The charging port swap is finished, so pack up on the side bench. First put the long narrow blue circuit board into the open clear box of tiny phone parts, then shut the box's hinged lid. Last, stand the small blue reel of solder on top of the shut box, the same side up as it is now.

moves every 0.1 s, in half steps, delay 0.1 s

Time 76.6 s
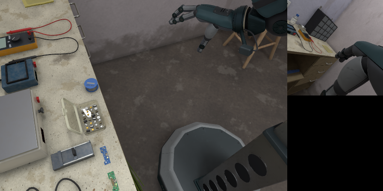C557 R536599371458588523427453549096t515488623i521606624m504606625e528502381

hold
Rm500498500
Ri498500500m500481499
Ri496500500m500456485
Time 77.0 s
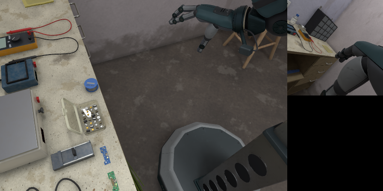C557 R536599371458588523427453549096t515488623i521606624m504605625e528502381

Ri495500500m501445462
Rm502459456
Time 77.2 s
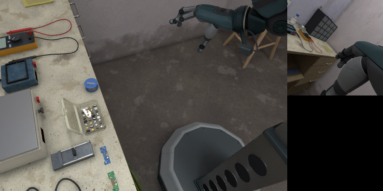C557 R536599371458588523427453549086t515488623i518605624m504572617e528502381

Ri498500500m502482469
Rm501496487
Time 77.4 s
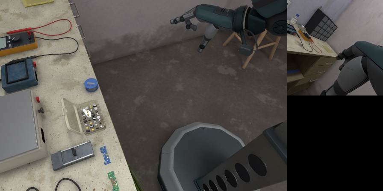C557 R536599371458588523427453549072t515488623i516604624m505545585e528502381

Rm500499494
Rt500501500i499499500m500500495
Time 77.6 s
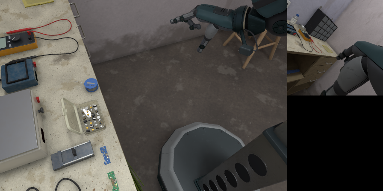C557 R536599371458588523427453549072t515488623i516605624m506544578e528502381

R493500496500498500500t500504501i500496501
R482500492499492497500t500513503i500487503m500500497
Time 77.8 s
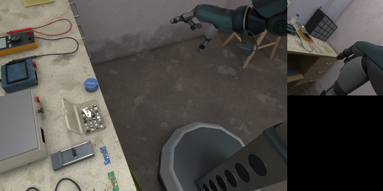C557 R536599371458588522427453549070t515489623i515604624m506543575e528502381

R462500482499486496500t500507502i500493502m500500499
R442500471498478493500t500512502i500488502m500500498
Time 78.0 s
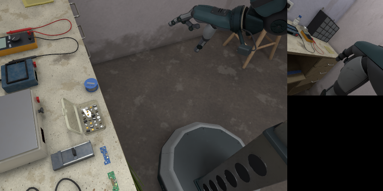C557 R534599370459589521424454547060t515495625i515597626m506544574e527501380

R424500462497474489500t500501499i500499499m500500501
R414500452498470487500t500501499i500499499
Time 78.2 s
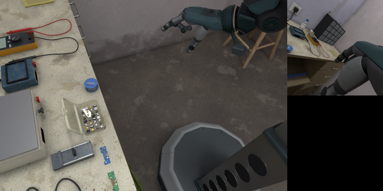C557 R527599366460590516419457540052t515500626i515592627m506544573e523497375

R414502441500470487500t500503497i500495492
R416504434499470489500t500509492i500495496
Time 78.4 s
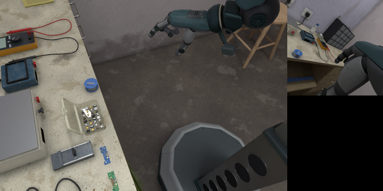C557 R518599361463592512413461531053t515500625i515592626m506543574e519489367

R420506427499470489500t500511487i500490485
R426510422500470487500t500510485i500495491
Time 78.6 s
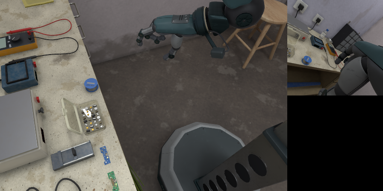C557 R509600354465593508409464521043t516507621i515586621m506543574e516483359

R431514420500472487500t501510488i501490488
R436516415501472490500t499506497i500496499m500500499
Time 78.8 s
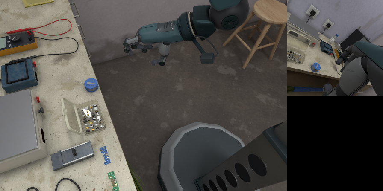C557 R501601346469595504406469511034t516514611i516580612m506543574e515478350

R442520411501474490500t500511498i501489497m500500497
R449524409501474490500t501507499i501493498m500500501
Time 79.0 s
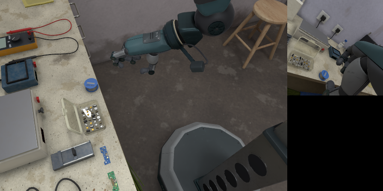C557 R495603337472596502404472501027t516518608i516576611m506544574e514476342

R453528408501474490500t502507498i501494497m500500501
R458530407503476490500t501505499i500497498
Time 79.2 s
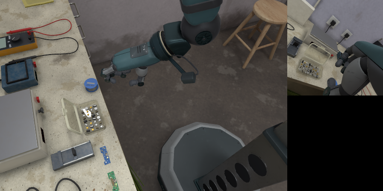C557 R489606327476597500403476492018t516524607i517570608m506543574e514475334

R463536405502476492500t500502498i502491497m500500498
R469542404502478492500t500498500i501495500m500500501
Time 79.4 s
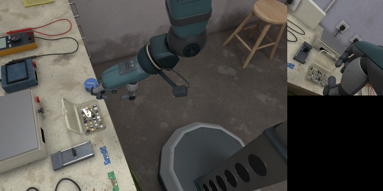C557 R485610318479598499404479483014t517527607i517568607m506543574e515476327

R475544413502480492500t500503500i500496501m500500501
R480544423502482494500t501502501i500498502
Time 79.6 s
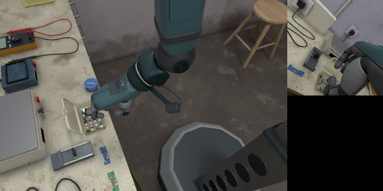C557 R482615308482598499405483475012t517526606i518563607m506543574e515479321

R486538439501486496500t501504500
R492528458501492496500t500504500i500498500
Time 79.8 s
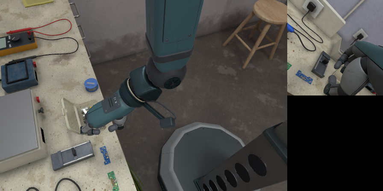C557 R480620301484599499406485469009t517529607i518562608m506543574e516483315

R499516477501496498500t500502499i500497499m500500499
R501506490t500507497i501492496m500500497
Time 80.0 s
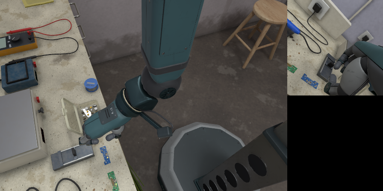C557 R479622297486599499407486467007t518531607i518561608m506543574e517485313

R501500496t500501499i500498499m500501500
R501500498500500500500t500500501i500502501m500500501
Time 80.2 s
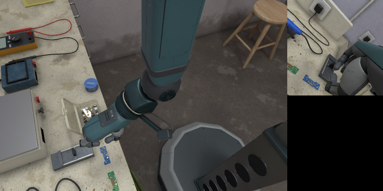C557 R479623296486599499407486466001t518534605i519557606m506543572e518486312

Rm500500502
R502508501
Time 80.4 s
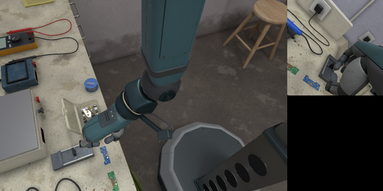C557 R479623296486599499407486466003t518533606i518559607m506543574e518486312

R502518501
R503536499
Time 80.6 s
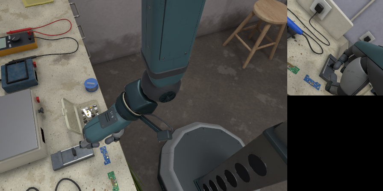C557 R479624296486599499407486466004t518533607i518560608m506543574e518487312

R503554499
R504564499500498500500
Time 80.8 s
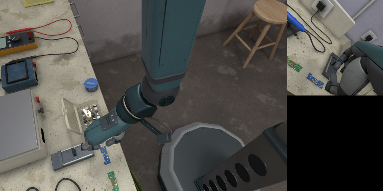C557 R479628296486599499407486466004t518533607i518561608m506543574e518490312

R504564499
R503552499
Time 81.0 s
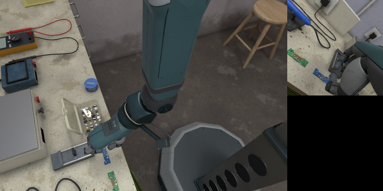C557 R480635296486599499407486466004t518533607i518561608m506543574e519497312

R502536501
R500524500
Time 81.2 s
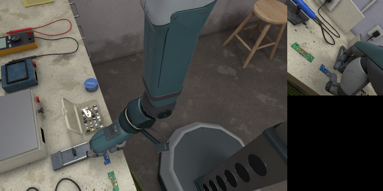C557 R480641296486599499407486466004t518533607i518561608m506543574e520503312

R500518500
R500512500
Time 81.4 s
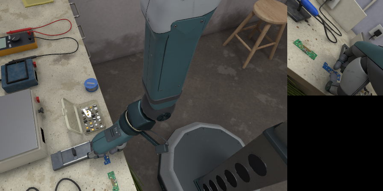C557 R480643296486599499407486466004t518533607i518561608m506543574e521506312

hold
hold
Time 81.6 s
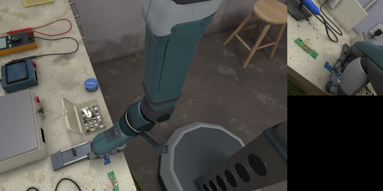C557 R480644296486599499407486466004t517533606i518561608m506543574e521508312

Rt500501501i500499500
Rt500505501i500495500
hold
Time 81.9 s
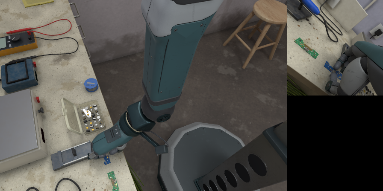C557 R480644296486599499407486466003t517534606i518560608m506543574e521508312

Rt500503500i500495500
Rt500501500i501495500
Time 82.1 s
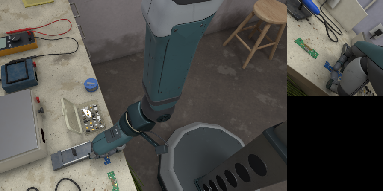C557 R480644296486599499407486466000t517538606i518557608m506543574e521508312

Rt500501500i501495500
Rt500497500i500499500
R502502501500500500500t500500498i500498498m500500498
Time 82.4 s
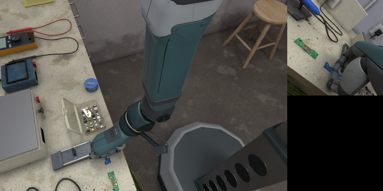C557 R480644296486599499407486466000t517537606i519554608m506543574e521508312

Rt500502498m500500497
R500494500t501504499i501497499m500500497
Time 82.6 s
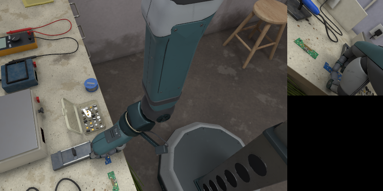C557 R480644296486599499407486466000t517536606i519553608m506543574e521508312

R500484500m500500497
R500472500m500500497
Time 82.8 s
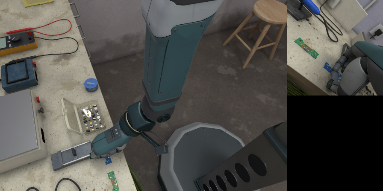C557 R480644296486599499407486466000t517537606i519553607m506543572e521508312

R499464502i500496498m500500497
R498452506498502499500m500500497
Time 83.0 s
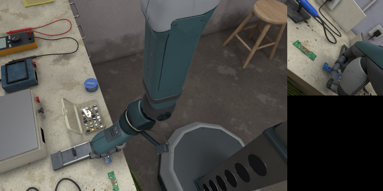C557 R480641296486599499407486466000t518537606i520553608m506543570e520505312

R496444511497508497500
R492450520492516493500m500500497
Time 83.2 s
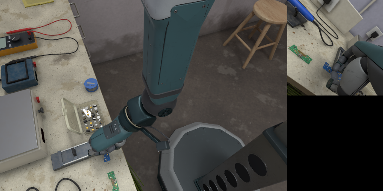C557 R480636296486599499407486466000t518537606i519553608m506543568e519500312

R486468531488522492500
R484486539487528489500
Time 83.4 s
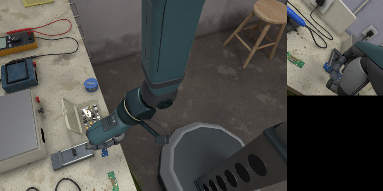C557 R479630298488599496405487472000t518537606i519553608m506544566e518494313

R482494545485530489500
R481498547485532489500
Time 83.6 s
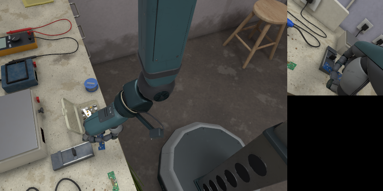C557 R477629302491599492402489482000t518537606i519553608m506544565e517492316

R483498547485532489500
R483498547484534491500
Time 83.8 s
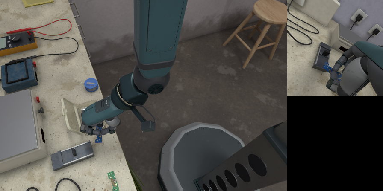C557 R476629306494599487400493494000t518537606i519553608m506543565e516491320

R483498547484534491500
R483500547484532491500
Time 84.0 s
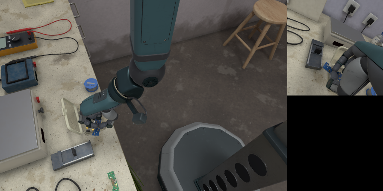C557 R474628311495598482400496507000t518537606i519553608m506543565e515491324

R481498548484534491500
R484498545485532493500
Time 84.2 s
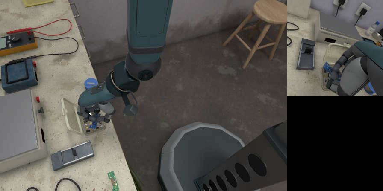C557 R472628315496597476402501519000t518537606i519553608m506543565e514490327

R485498541487528494500
R489500534489524495500
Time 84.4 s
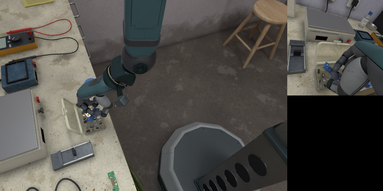C557 R470628320496596471405505530000t518537606i519553608m506543565e514490330

R492500525493518496500
R497500516496510499500
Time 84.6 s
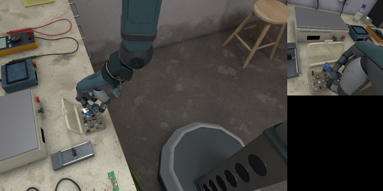C557 R469628323495594467408509538000t518537606i519553608m506543565e514490333

hold
hold
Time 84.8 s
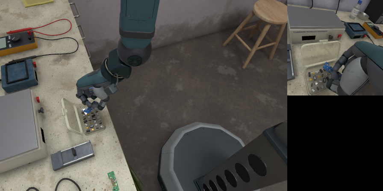C557 R469628325494594466410510542000t518537606i519553608m506543565e514490334

R499502502
R496510501501502498500
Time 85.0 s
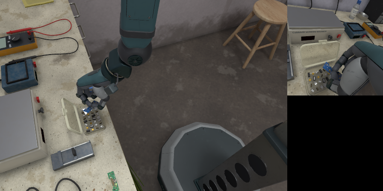C557 R469628325494594465410510542000t518537606i519553608m506543565e514490334

R494518500499502497500
R490528499498504499500
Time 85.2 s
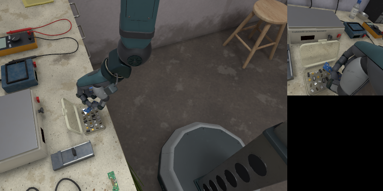C557 R468629325495594465410511543000t518537606i519553608m506543565e514491335

R490534499498504499500
R494532500
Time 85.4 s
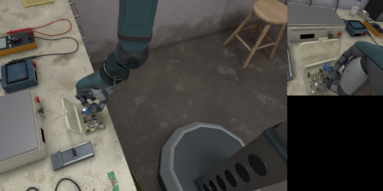C557 R467632325495593465411511543000t518537606i519553608m506543565e514494334

R497528501
R502524501
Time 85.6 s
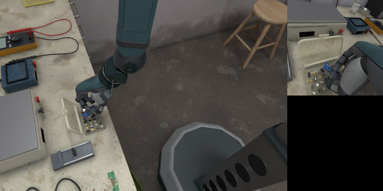C557 R466635325495593464411512544000t518537606i519553608m506543565e515498334

R500520500
R500512500
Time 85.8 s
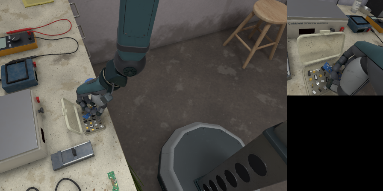C557 R466638325495593464411512544000t518537606i519553608m506543565e515501334

hold
hold
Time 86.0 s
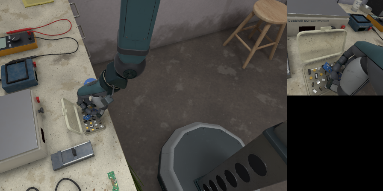C557 R466640325495593464411512544000t518537606i519553608m506543565e516502334

Ri500497498m500501500
Rt500501499i500499499
Rt500499500i500501500m500499500
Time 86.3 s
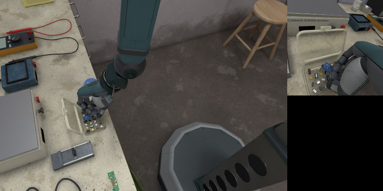C557 R466640325495593464411512544000t518537606i519553608m506544565e516502334

Rt500496500i500503500m500499500
Rt500494500i499506500
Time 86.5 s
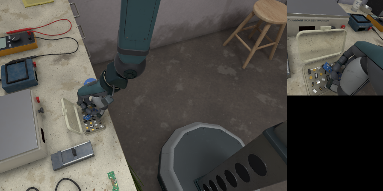C557 R466640325495593464411512544000t518537606i519553608m506544565e516502335

Rt500497500i499507500m500500504
Rm500500506
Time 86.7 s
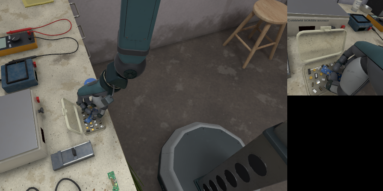C557 R466639325495593464411512544001t518534606i519556608m506543565e516502335

Rm500500506
R500498500m500500502
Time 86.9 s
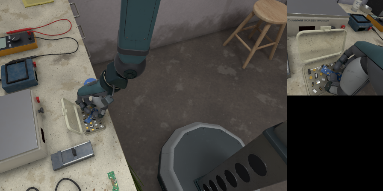C557 R466639325495593464411512544004t518533606i518561608m506543568e516502335

R500484500m500500502
R500468500m500500502
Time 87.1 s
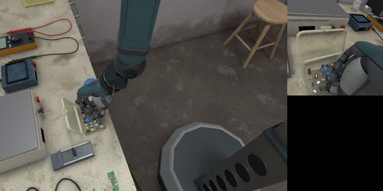C557 R466639325495593464411512544004t518533606i518561608m506543571e516502334

R500450500
R501440498503498499500t500498500i500502500m500500502
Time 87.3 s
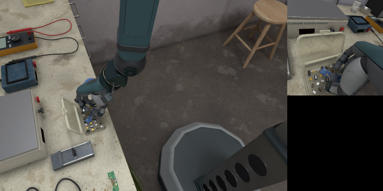C557 R466636325494593464411512544005t518533606i518561608m506543572e515499334

R494440492508486496500m500501502
R488450484514474494500t500497500i500503499
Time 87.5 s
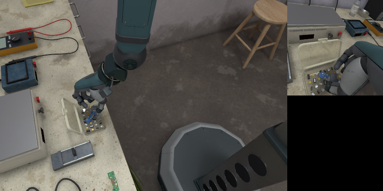C557 R466630325495593465411512544005t518532606i518562608m506543573e514492334

R483462480519468493500
R484472478519468493500t500497500i500503500
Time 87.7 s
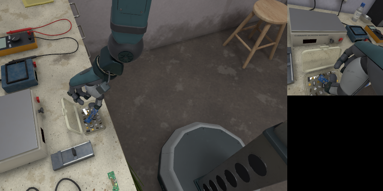C557 R465624324499595469407511536008t518531606i518564608m506543574e514486333

R485474481519468493500
R487476481519468493500t499497500i499503500
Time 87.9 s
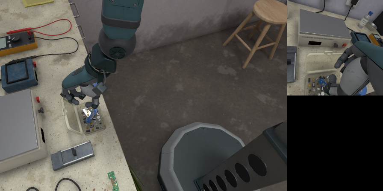C557 R463621322505597476404511526010t518529606i518565607m506544574e514483332

R486476479516466495500
R486478479516466495500t499497500i499502500
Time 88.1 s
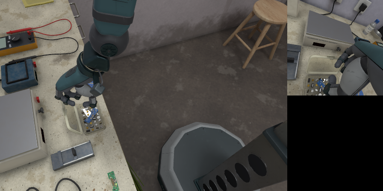C557 R462619320510598484402512515013t517528606i518567608m506544574e514481330

R487480481516470495500t500498500
R488482484514472494500t500498500i500501500
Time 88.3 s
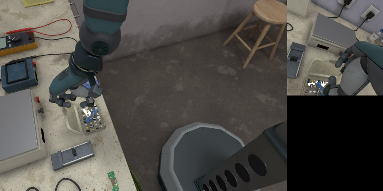C557 R461617318513599492401514503015t517526606i517568608m506544574e514479329

R492486487509480497500i500501500
R495490490507486498500
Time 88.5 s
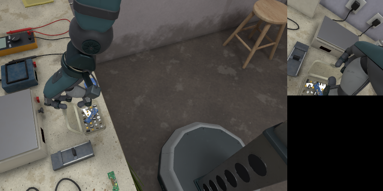C557 R460615317516599498402516493016t517525606i517569608m506544574e514477328

hold
hold
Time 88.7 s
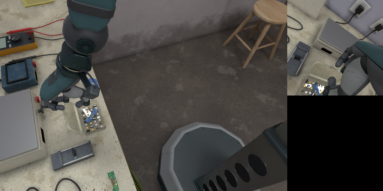C557 R459614316517599502402517488017t517525606i517569608m506544574e514477327

hold
Rt500499501i500501502
Rt501494509i499508511m499501512
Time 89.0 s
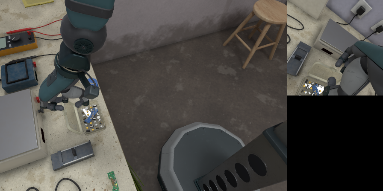C557 R459613316517599502402517487017t517525606i517569608m506544574e515477327

Rt501482517i501522517m498513534
Rt500471516i503529513m498543547
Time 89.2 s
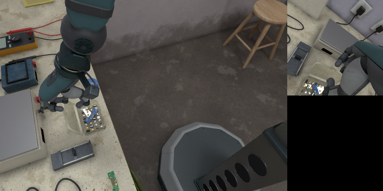C557 R459613316517599502402517487024t517521612i516575616m506543582e515477327

Rt500472507i504523505m499557536
Rt498481500i504511500m500548515
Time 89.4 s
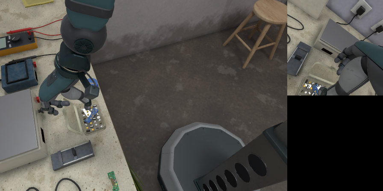C557 R459613316517599502402517487067t518501625i518597625m504569619e515477327

Rt498491498i502506499m500523501
Rm500510499
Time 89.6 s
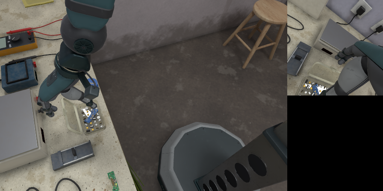C557 R459613316517599502402517487096t517490624i521603625m504600625e515477327

Rm500504500
hold
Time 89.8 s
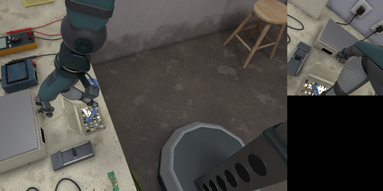C557 R459613316517599502402517487096t516488623i521606624m504605625e515477327

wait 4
R501514503t500501501i500498501m500498501
R505528504t500505501i500495501m500494500
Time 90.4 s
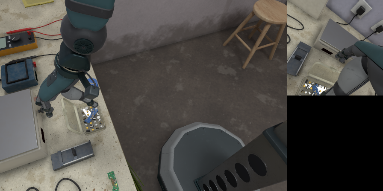C557 R459613316517599502402517487096t515488623i521606624m504606625e515477327

R515536507m500495500
R526532512500502500500t500505502i500499501m500501500
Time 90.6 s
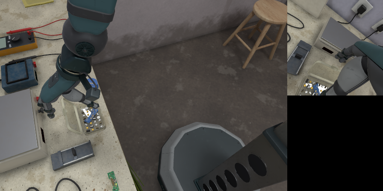C557 R459616316517599502402517488096t515489623i521603625m504604626e514479327

R538512518500504500500t500512503i500495502m500500501
R548494521t500504500i500494500m500495500
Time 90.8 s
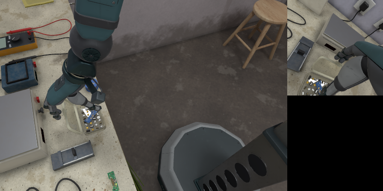C557 R462620317517598502402517488094t515492624i521601625m504602625e514482327

R554494523500504500500i500495500m500496500
R554506521m500496500
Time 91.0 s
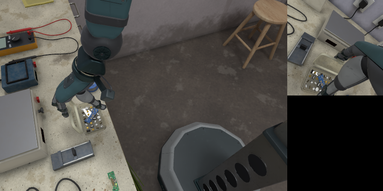C557 R467620319517599502402517489086t515498626i521597627m504601626e514479328

R550518520500504500500i500499500m500496500
R547528519t499501499i500499500
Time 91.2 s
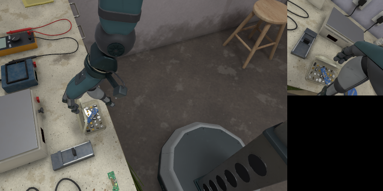C557 R472620322517599502402517491084t516498625i521596626m504599626e514478329

R539538516501502498500t500503501i500497500m500499500
R529542513501502498500t500510501i500493500m500497500
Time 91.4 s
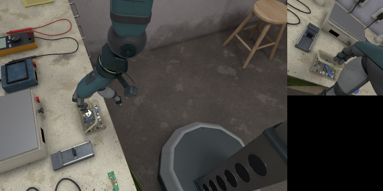C557 R477623323517599501402517492083t515497624i521595626m504596626e514480330

R517538507500502500500t500504500i500499500m500499500
R508530502t500510500i500497501m500496500
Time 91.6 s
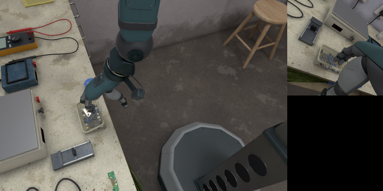C557 R481627325518598501402518493078t515501625i521592626m504595626e514483331

R504524501t500495499i500504500m500501500
R506524502
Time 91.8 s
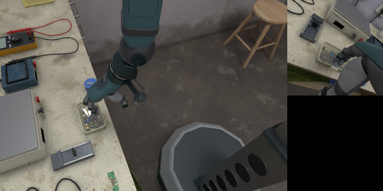C557 R481630325517599501402517493072t515505625i521591626m504593625e514486331

R508524502i501505499
R506524502i501505499m500503500
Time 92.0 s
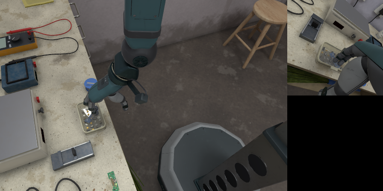C557 R481630325514599501401514493075t515502625i521591626m504593625e514487331

Ri501506499
Ri501507499
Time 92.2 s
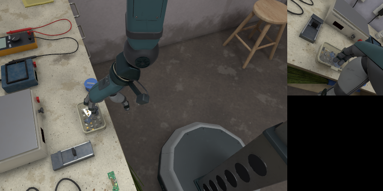C557 R481631325513599501401513493077t515500624i521591626m504592625e514488331

R504520501
R504510501i501507499m500503501
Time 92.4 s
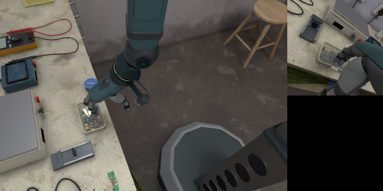C557 R481631325513599501401513493078t515499624i521591625m504593625e514488331

R503494503t500502500i501505499m499501501
R498470508500502492500i501504500
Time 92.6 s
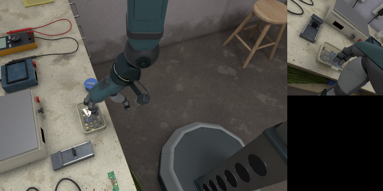C557 R481631325513599501401513493079t515499624i521593625m504594624e514487331

R491446516499504496500t500504500i500495501m500496501
R475448538499510504500t500505500i499493501m500498500
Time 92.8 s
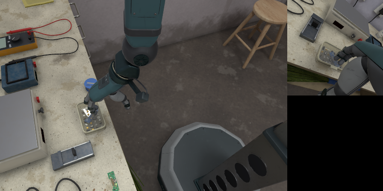C557 R481628326516599501401516494080t516501624i522597625m504595625e514484332

R459466563499518510500t500505500m500496500
R449486576498522514500i500495500m500495500
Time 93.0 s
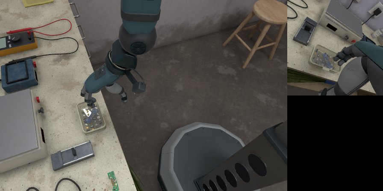C557 R479622329514599500401514497074t516503624i521593625m504592626e514479334

R448498580498520514500t499504500i500495500
R456504574500518513500i500495500m500495500
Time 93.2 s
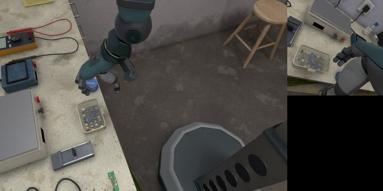C557 R473620337509600498401509505069t516506624i521590625m504590626e514479340

R461502565500516513500t500505500i500498500m500499499
R470502547500512508500t500502500i500498500m500497500
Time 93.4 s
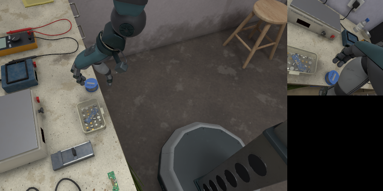C557 R468621345505600497401505511064t515508624i521586625m504587626e514481345

R481502534500508506500t500507500i500495500
R490500518t500499500i500499500
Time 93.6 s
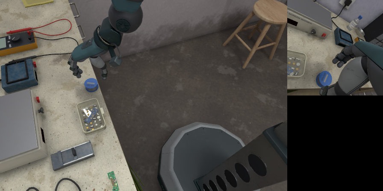C557 R465621350501600497401502516061t515510624i521585625m504586625e514483348

hold
hold
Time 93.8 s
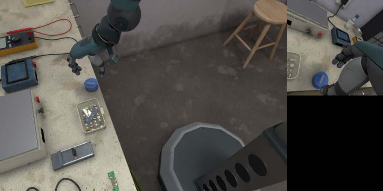C557 R463621352500600497402500518056t515512624i521583625m504584626e514483349

hold
R497510501t500501500i500499500m500499500
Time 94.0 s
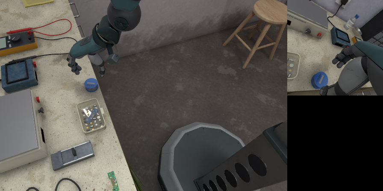C557 R463621352499600497402500518060t515510624i521584625m504584626e514483349

R495522503t500501500i500499500
R490538505500502500500t500506500i500496500m500498500
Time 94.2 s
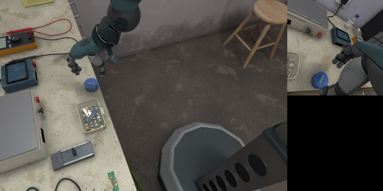C557 R463623352500600497402500518059t515510624i521584625m504584626e514484349

R488548505t500501500i500499500m500499500
R492548504500502500500
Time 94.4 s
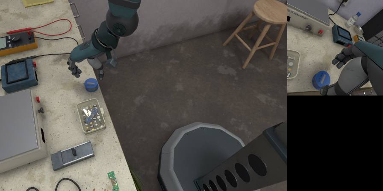C557 R462627353500600497402500518055t515512624i521582625m504583626e515488350

R497542501
R500534500
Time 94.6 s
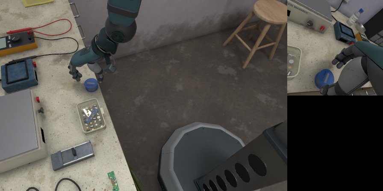C557 R461632353500600497402500519056t515512624i521582625m504583626e515494350

R500528500499500502500
R500516500
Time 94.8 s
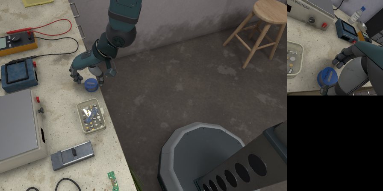C557 R461636353500600497402500519056t515511624i521582625m504583626e516498350

hold
R502500501500500500500
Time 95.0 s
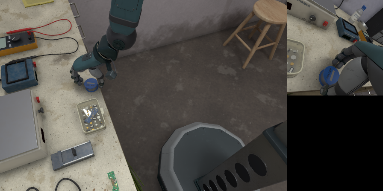C557 R461637353499600497402500519056t515511624i521582625m504583626e516500349

hold
Rt500505500i500495500m500495500
hold
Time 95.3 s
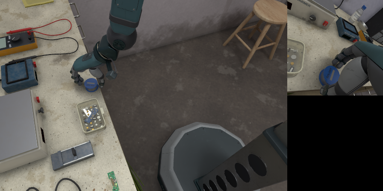C557 R461637353499600497402500519056t515511624i521582625m504583626e516500350

Ri500495500m500494500
Rt500504500i500495500m500494500
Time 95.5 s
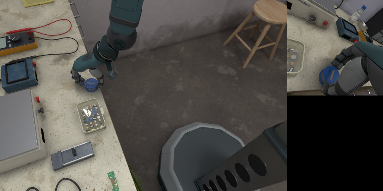C557 R461637353499600497402500519048t515515624i521578625m504579626e516500350

Rt500504500i500495500m500494500
Rt500504500i500495500m500494500
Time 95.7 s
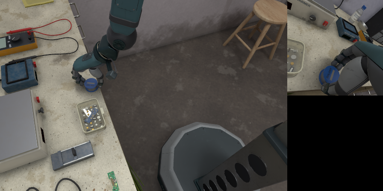C557 R461637353499600497402500519043t515517624i521575625m504575626e516500350

Rt500504500i500495500m500494500
Rt500499500i500498500m500500499
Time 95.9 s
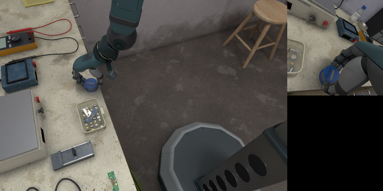C557 R461637353499600497402500519039t515518625i521572626m504572626e516500350

Rt500507499i500496499m500498499
R500500500t501516497i500492498m500495498
R500498500t502522495i500489497m500493498
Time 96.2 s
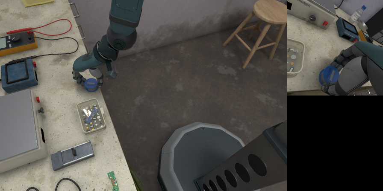C557 R461637353499600497402500519040t515517625i521572626m504572625e516500350

R500486500t501514498i500493499m500495499
R500470500
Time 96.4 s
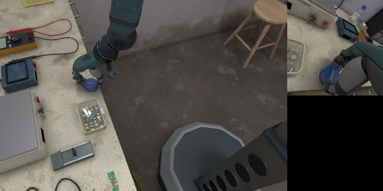C557 R461637353499600497402500519037t515520624i521571625m504572625e516500350

R501450498
R501434490500498500500i499492498
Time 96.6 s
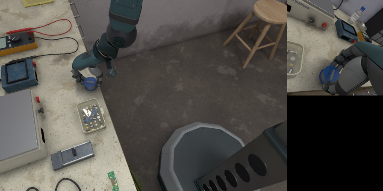C557 R461634353499600497402500519037t515520624i522572626m504572626e515497350

R506442462500492500500t501514497i499490498m501494498
R511462430500486500500t501517496i499489497m501493497
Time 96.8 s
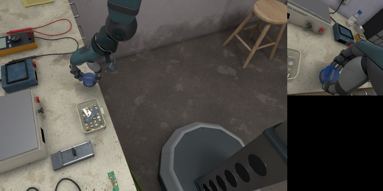C557 R461627352499600497402500518037t515520624i521572626m504572626e515490349

R514482410500482500500t501519496i499488497
R514494402501480498500m500493498
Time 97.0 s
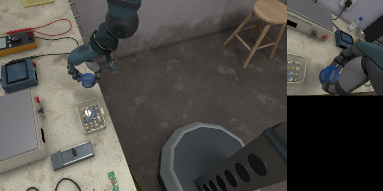C557 R462623346499600497401499514037t515520624i521571625m504572625e514485345

R514502408501480498500
R513506418500484500500
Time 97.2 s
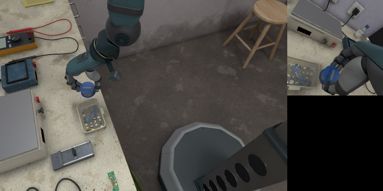C557 R464622336500600497400500506037t515520624i521571625m504571625e514484339

R510512442498490499500
R506516468500494500500
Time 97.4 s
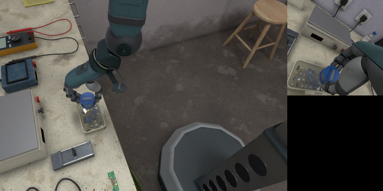C557 R465623327500600497400500500037t515520624i521571625m504571625e514484334

R502512486
hold
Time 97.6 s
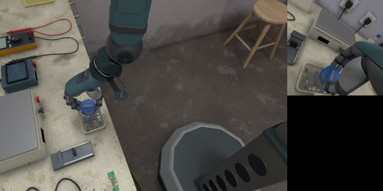C557 R466625323500600497400500497037t515520624i521571625m504571625e514486331

R501500498
hold
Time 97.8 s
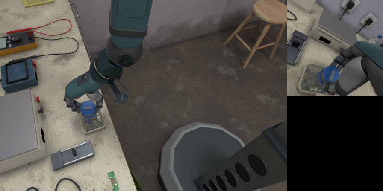C557 R466625323500600497400500497037t515520624i521571625m504571625e514487331

R500502500
R500510500
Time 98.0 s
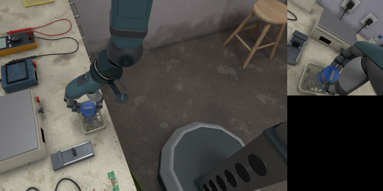C557 R466625323500600497400500497037t515520624i521571625m504571625e514487331

R501516498500500500500
R501518498
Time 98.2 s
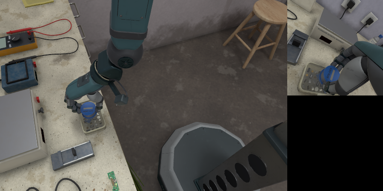C557 R466627323500600497400500497037t515520624i521571625m504571625e514488331

R500518500
hold
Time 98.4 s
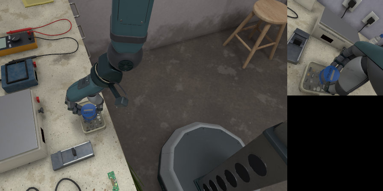C557 R466629322500600496400500497037t515520624i521571625m504571625e514490331

hold
hold
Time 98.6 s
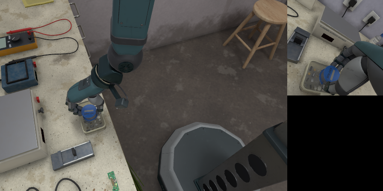C557 R466630323500600496400500497037t515520624i521571625m504571625e514491331

R500502500t501514497i500491498m501495499
Rt500505499i500497499m500498499
Rt500499500i500501500m500501500
Rt500497500i500503500m500503500
Rt500495500i500505500m500505500
Rt500491500i500511500m500511500
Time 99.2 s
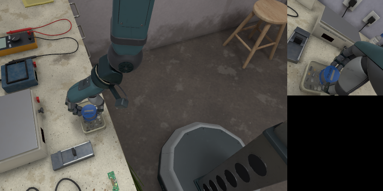C557 R466630323500600496400500497041t515517624i521573625m504573625e514491331

Rt500494500i500508500m500508500
Rt500497500
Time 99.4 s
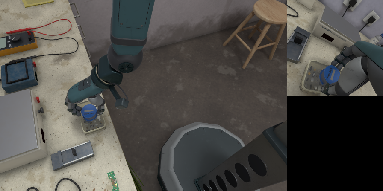C557 R466630323500600496400500497049t515514624i521577625m504578625e514491331

hold
Rt500501500
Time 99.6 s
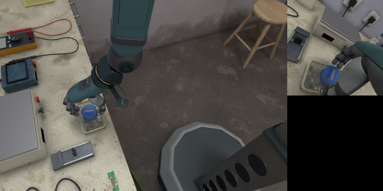C557 R466630323500600496400500497057t515511624i521582625m504582625e514491331

R502498501t501500500i500501500m500501500
R502488501t500499500
R500476500t500497500i500503500m500503500
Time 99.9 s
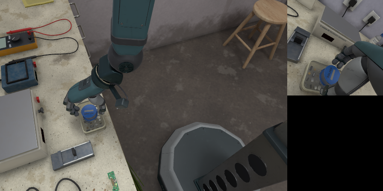C557 R466629323500600496400500497057t515511624i521582625m504583625e514491331

R500458500
R504444499t500495500i500505500m501505500
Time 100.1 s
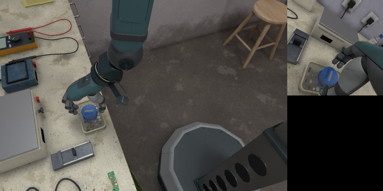C557 R466626323500600496400500497060t515509624i521584625m504584625e514489331

R516432501502498501500i500504500
R529428501503496499500t500495500i500505500m500505500
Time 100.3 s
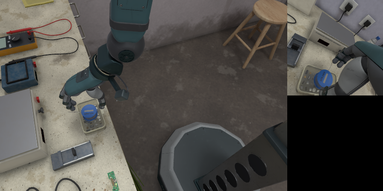C557 R466620323500600497400500497065t515507624i521587625m504587625e514483331

R537436501504494499500t500496500i500504500m500504500
R538448499504494499500t500496500i500504500m500504500
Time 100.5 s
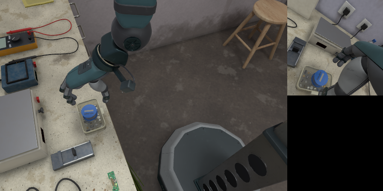C557 R470612323500600498400500495070t515504624i521589625m504589625e514475331

R532462499504494499500i500502500
R521476500
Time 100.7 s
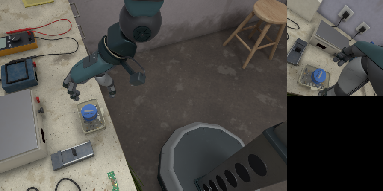C557 R474607323500600499400500492075t515502624i521592625m504592625e515468330

R510488501
hold
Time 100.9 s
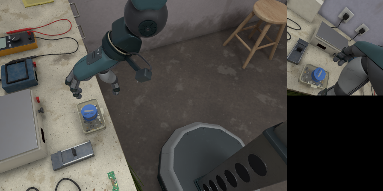C557 R476605323500600500400500491076t515501624i521592625m504592625e516465330

hold
hold
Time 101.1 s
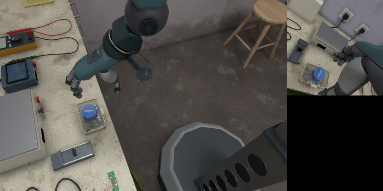C557 R476605323500600500400500491076t515501624i521592625m504592625e516464330

hold
hold
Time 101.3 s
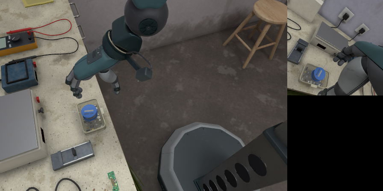C557 R476605323500600500400500491076t515501624i521592625m504592625e516465330

hold
hold
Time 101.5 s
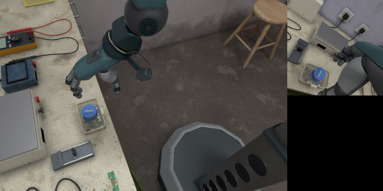C557 R476605323500600500400500491076t515501624i521592625m504592625e516465330

hold
hold
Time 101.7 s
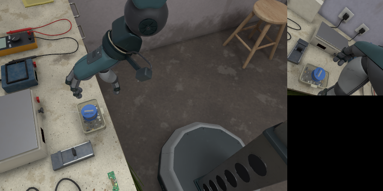C557 R476605323500600500400500491076t515501624i521592625m504592625e516465330

done
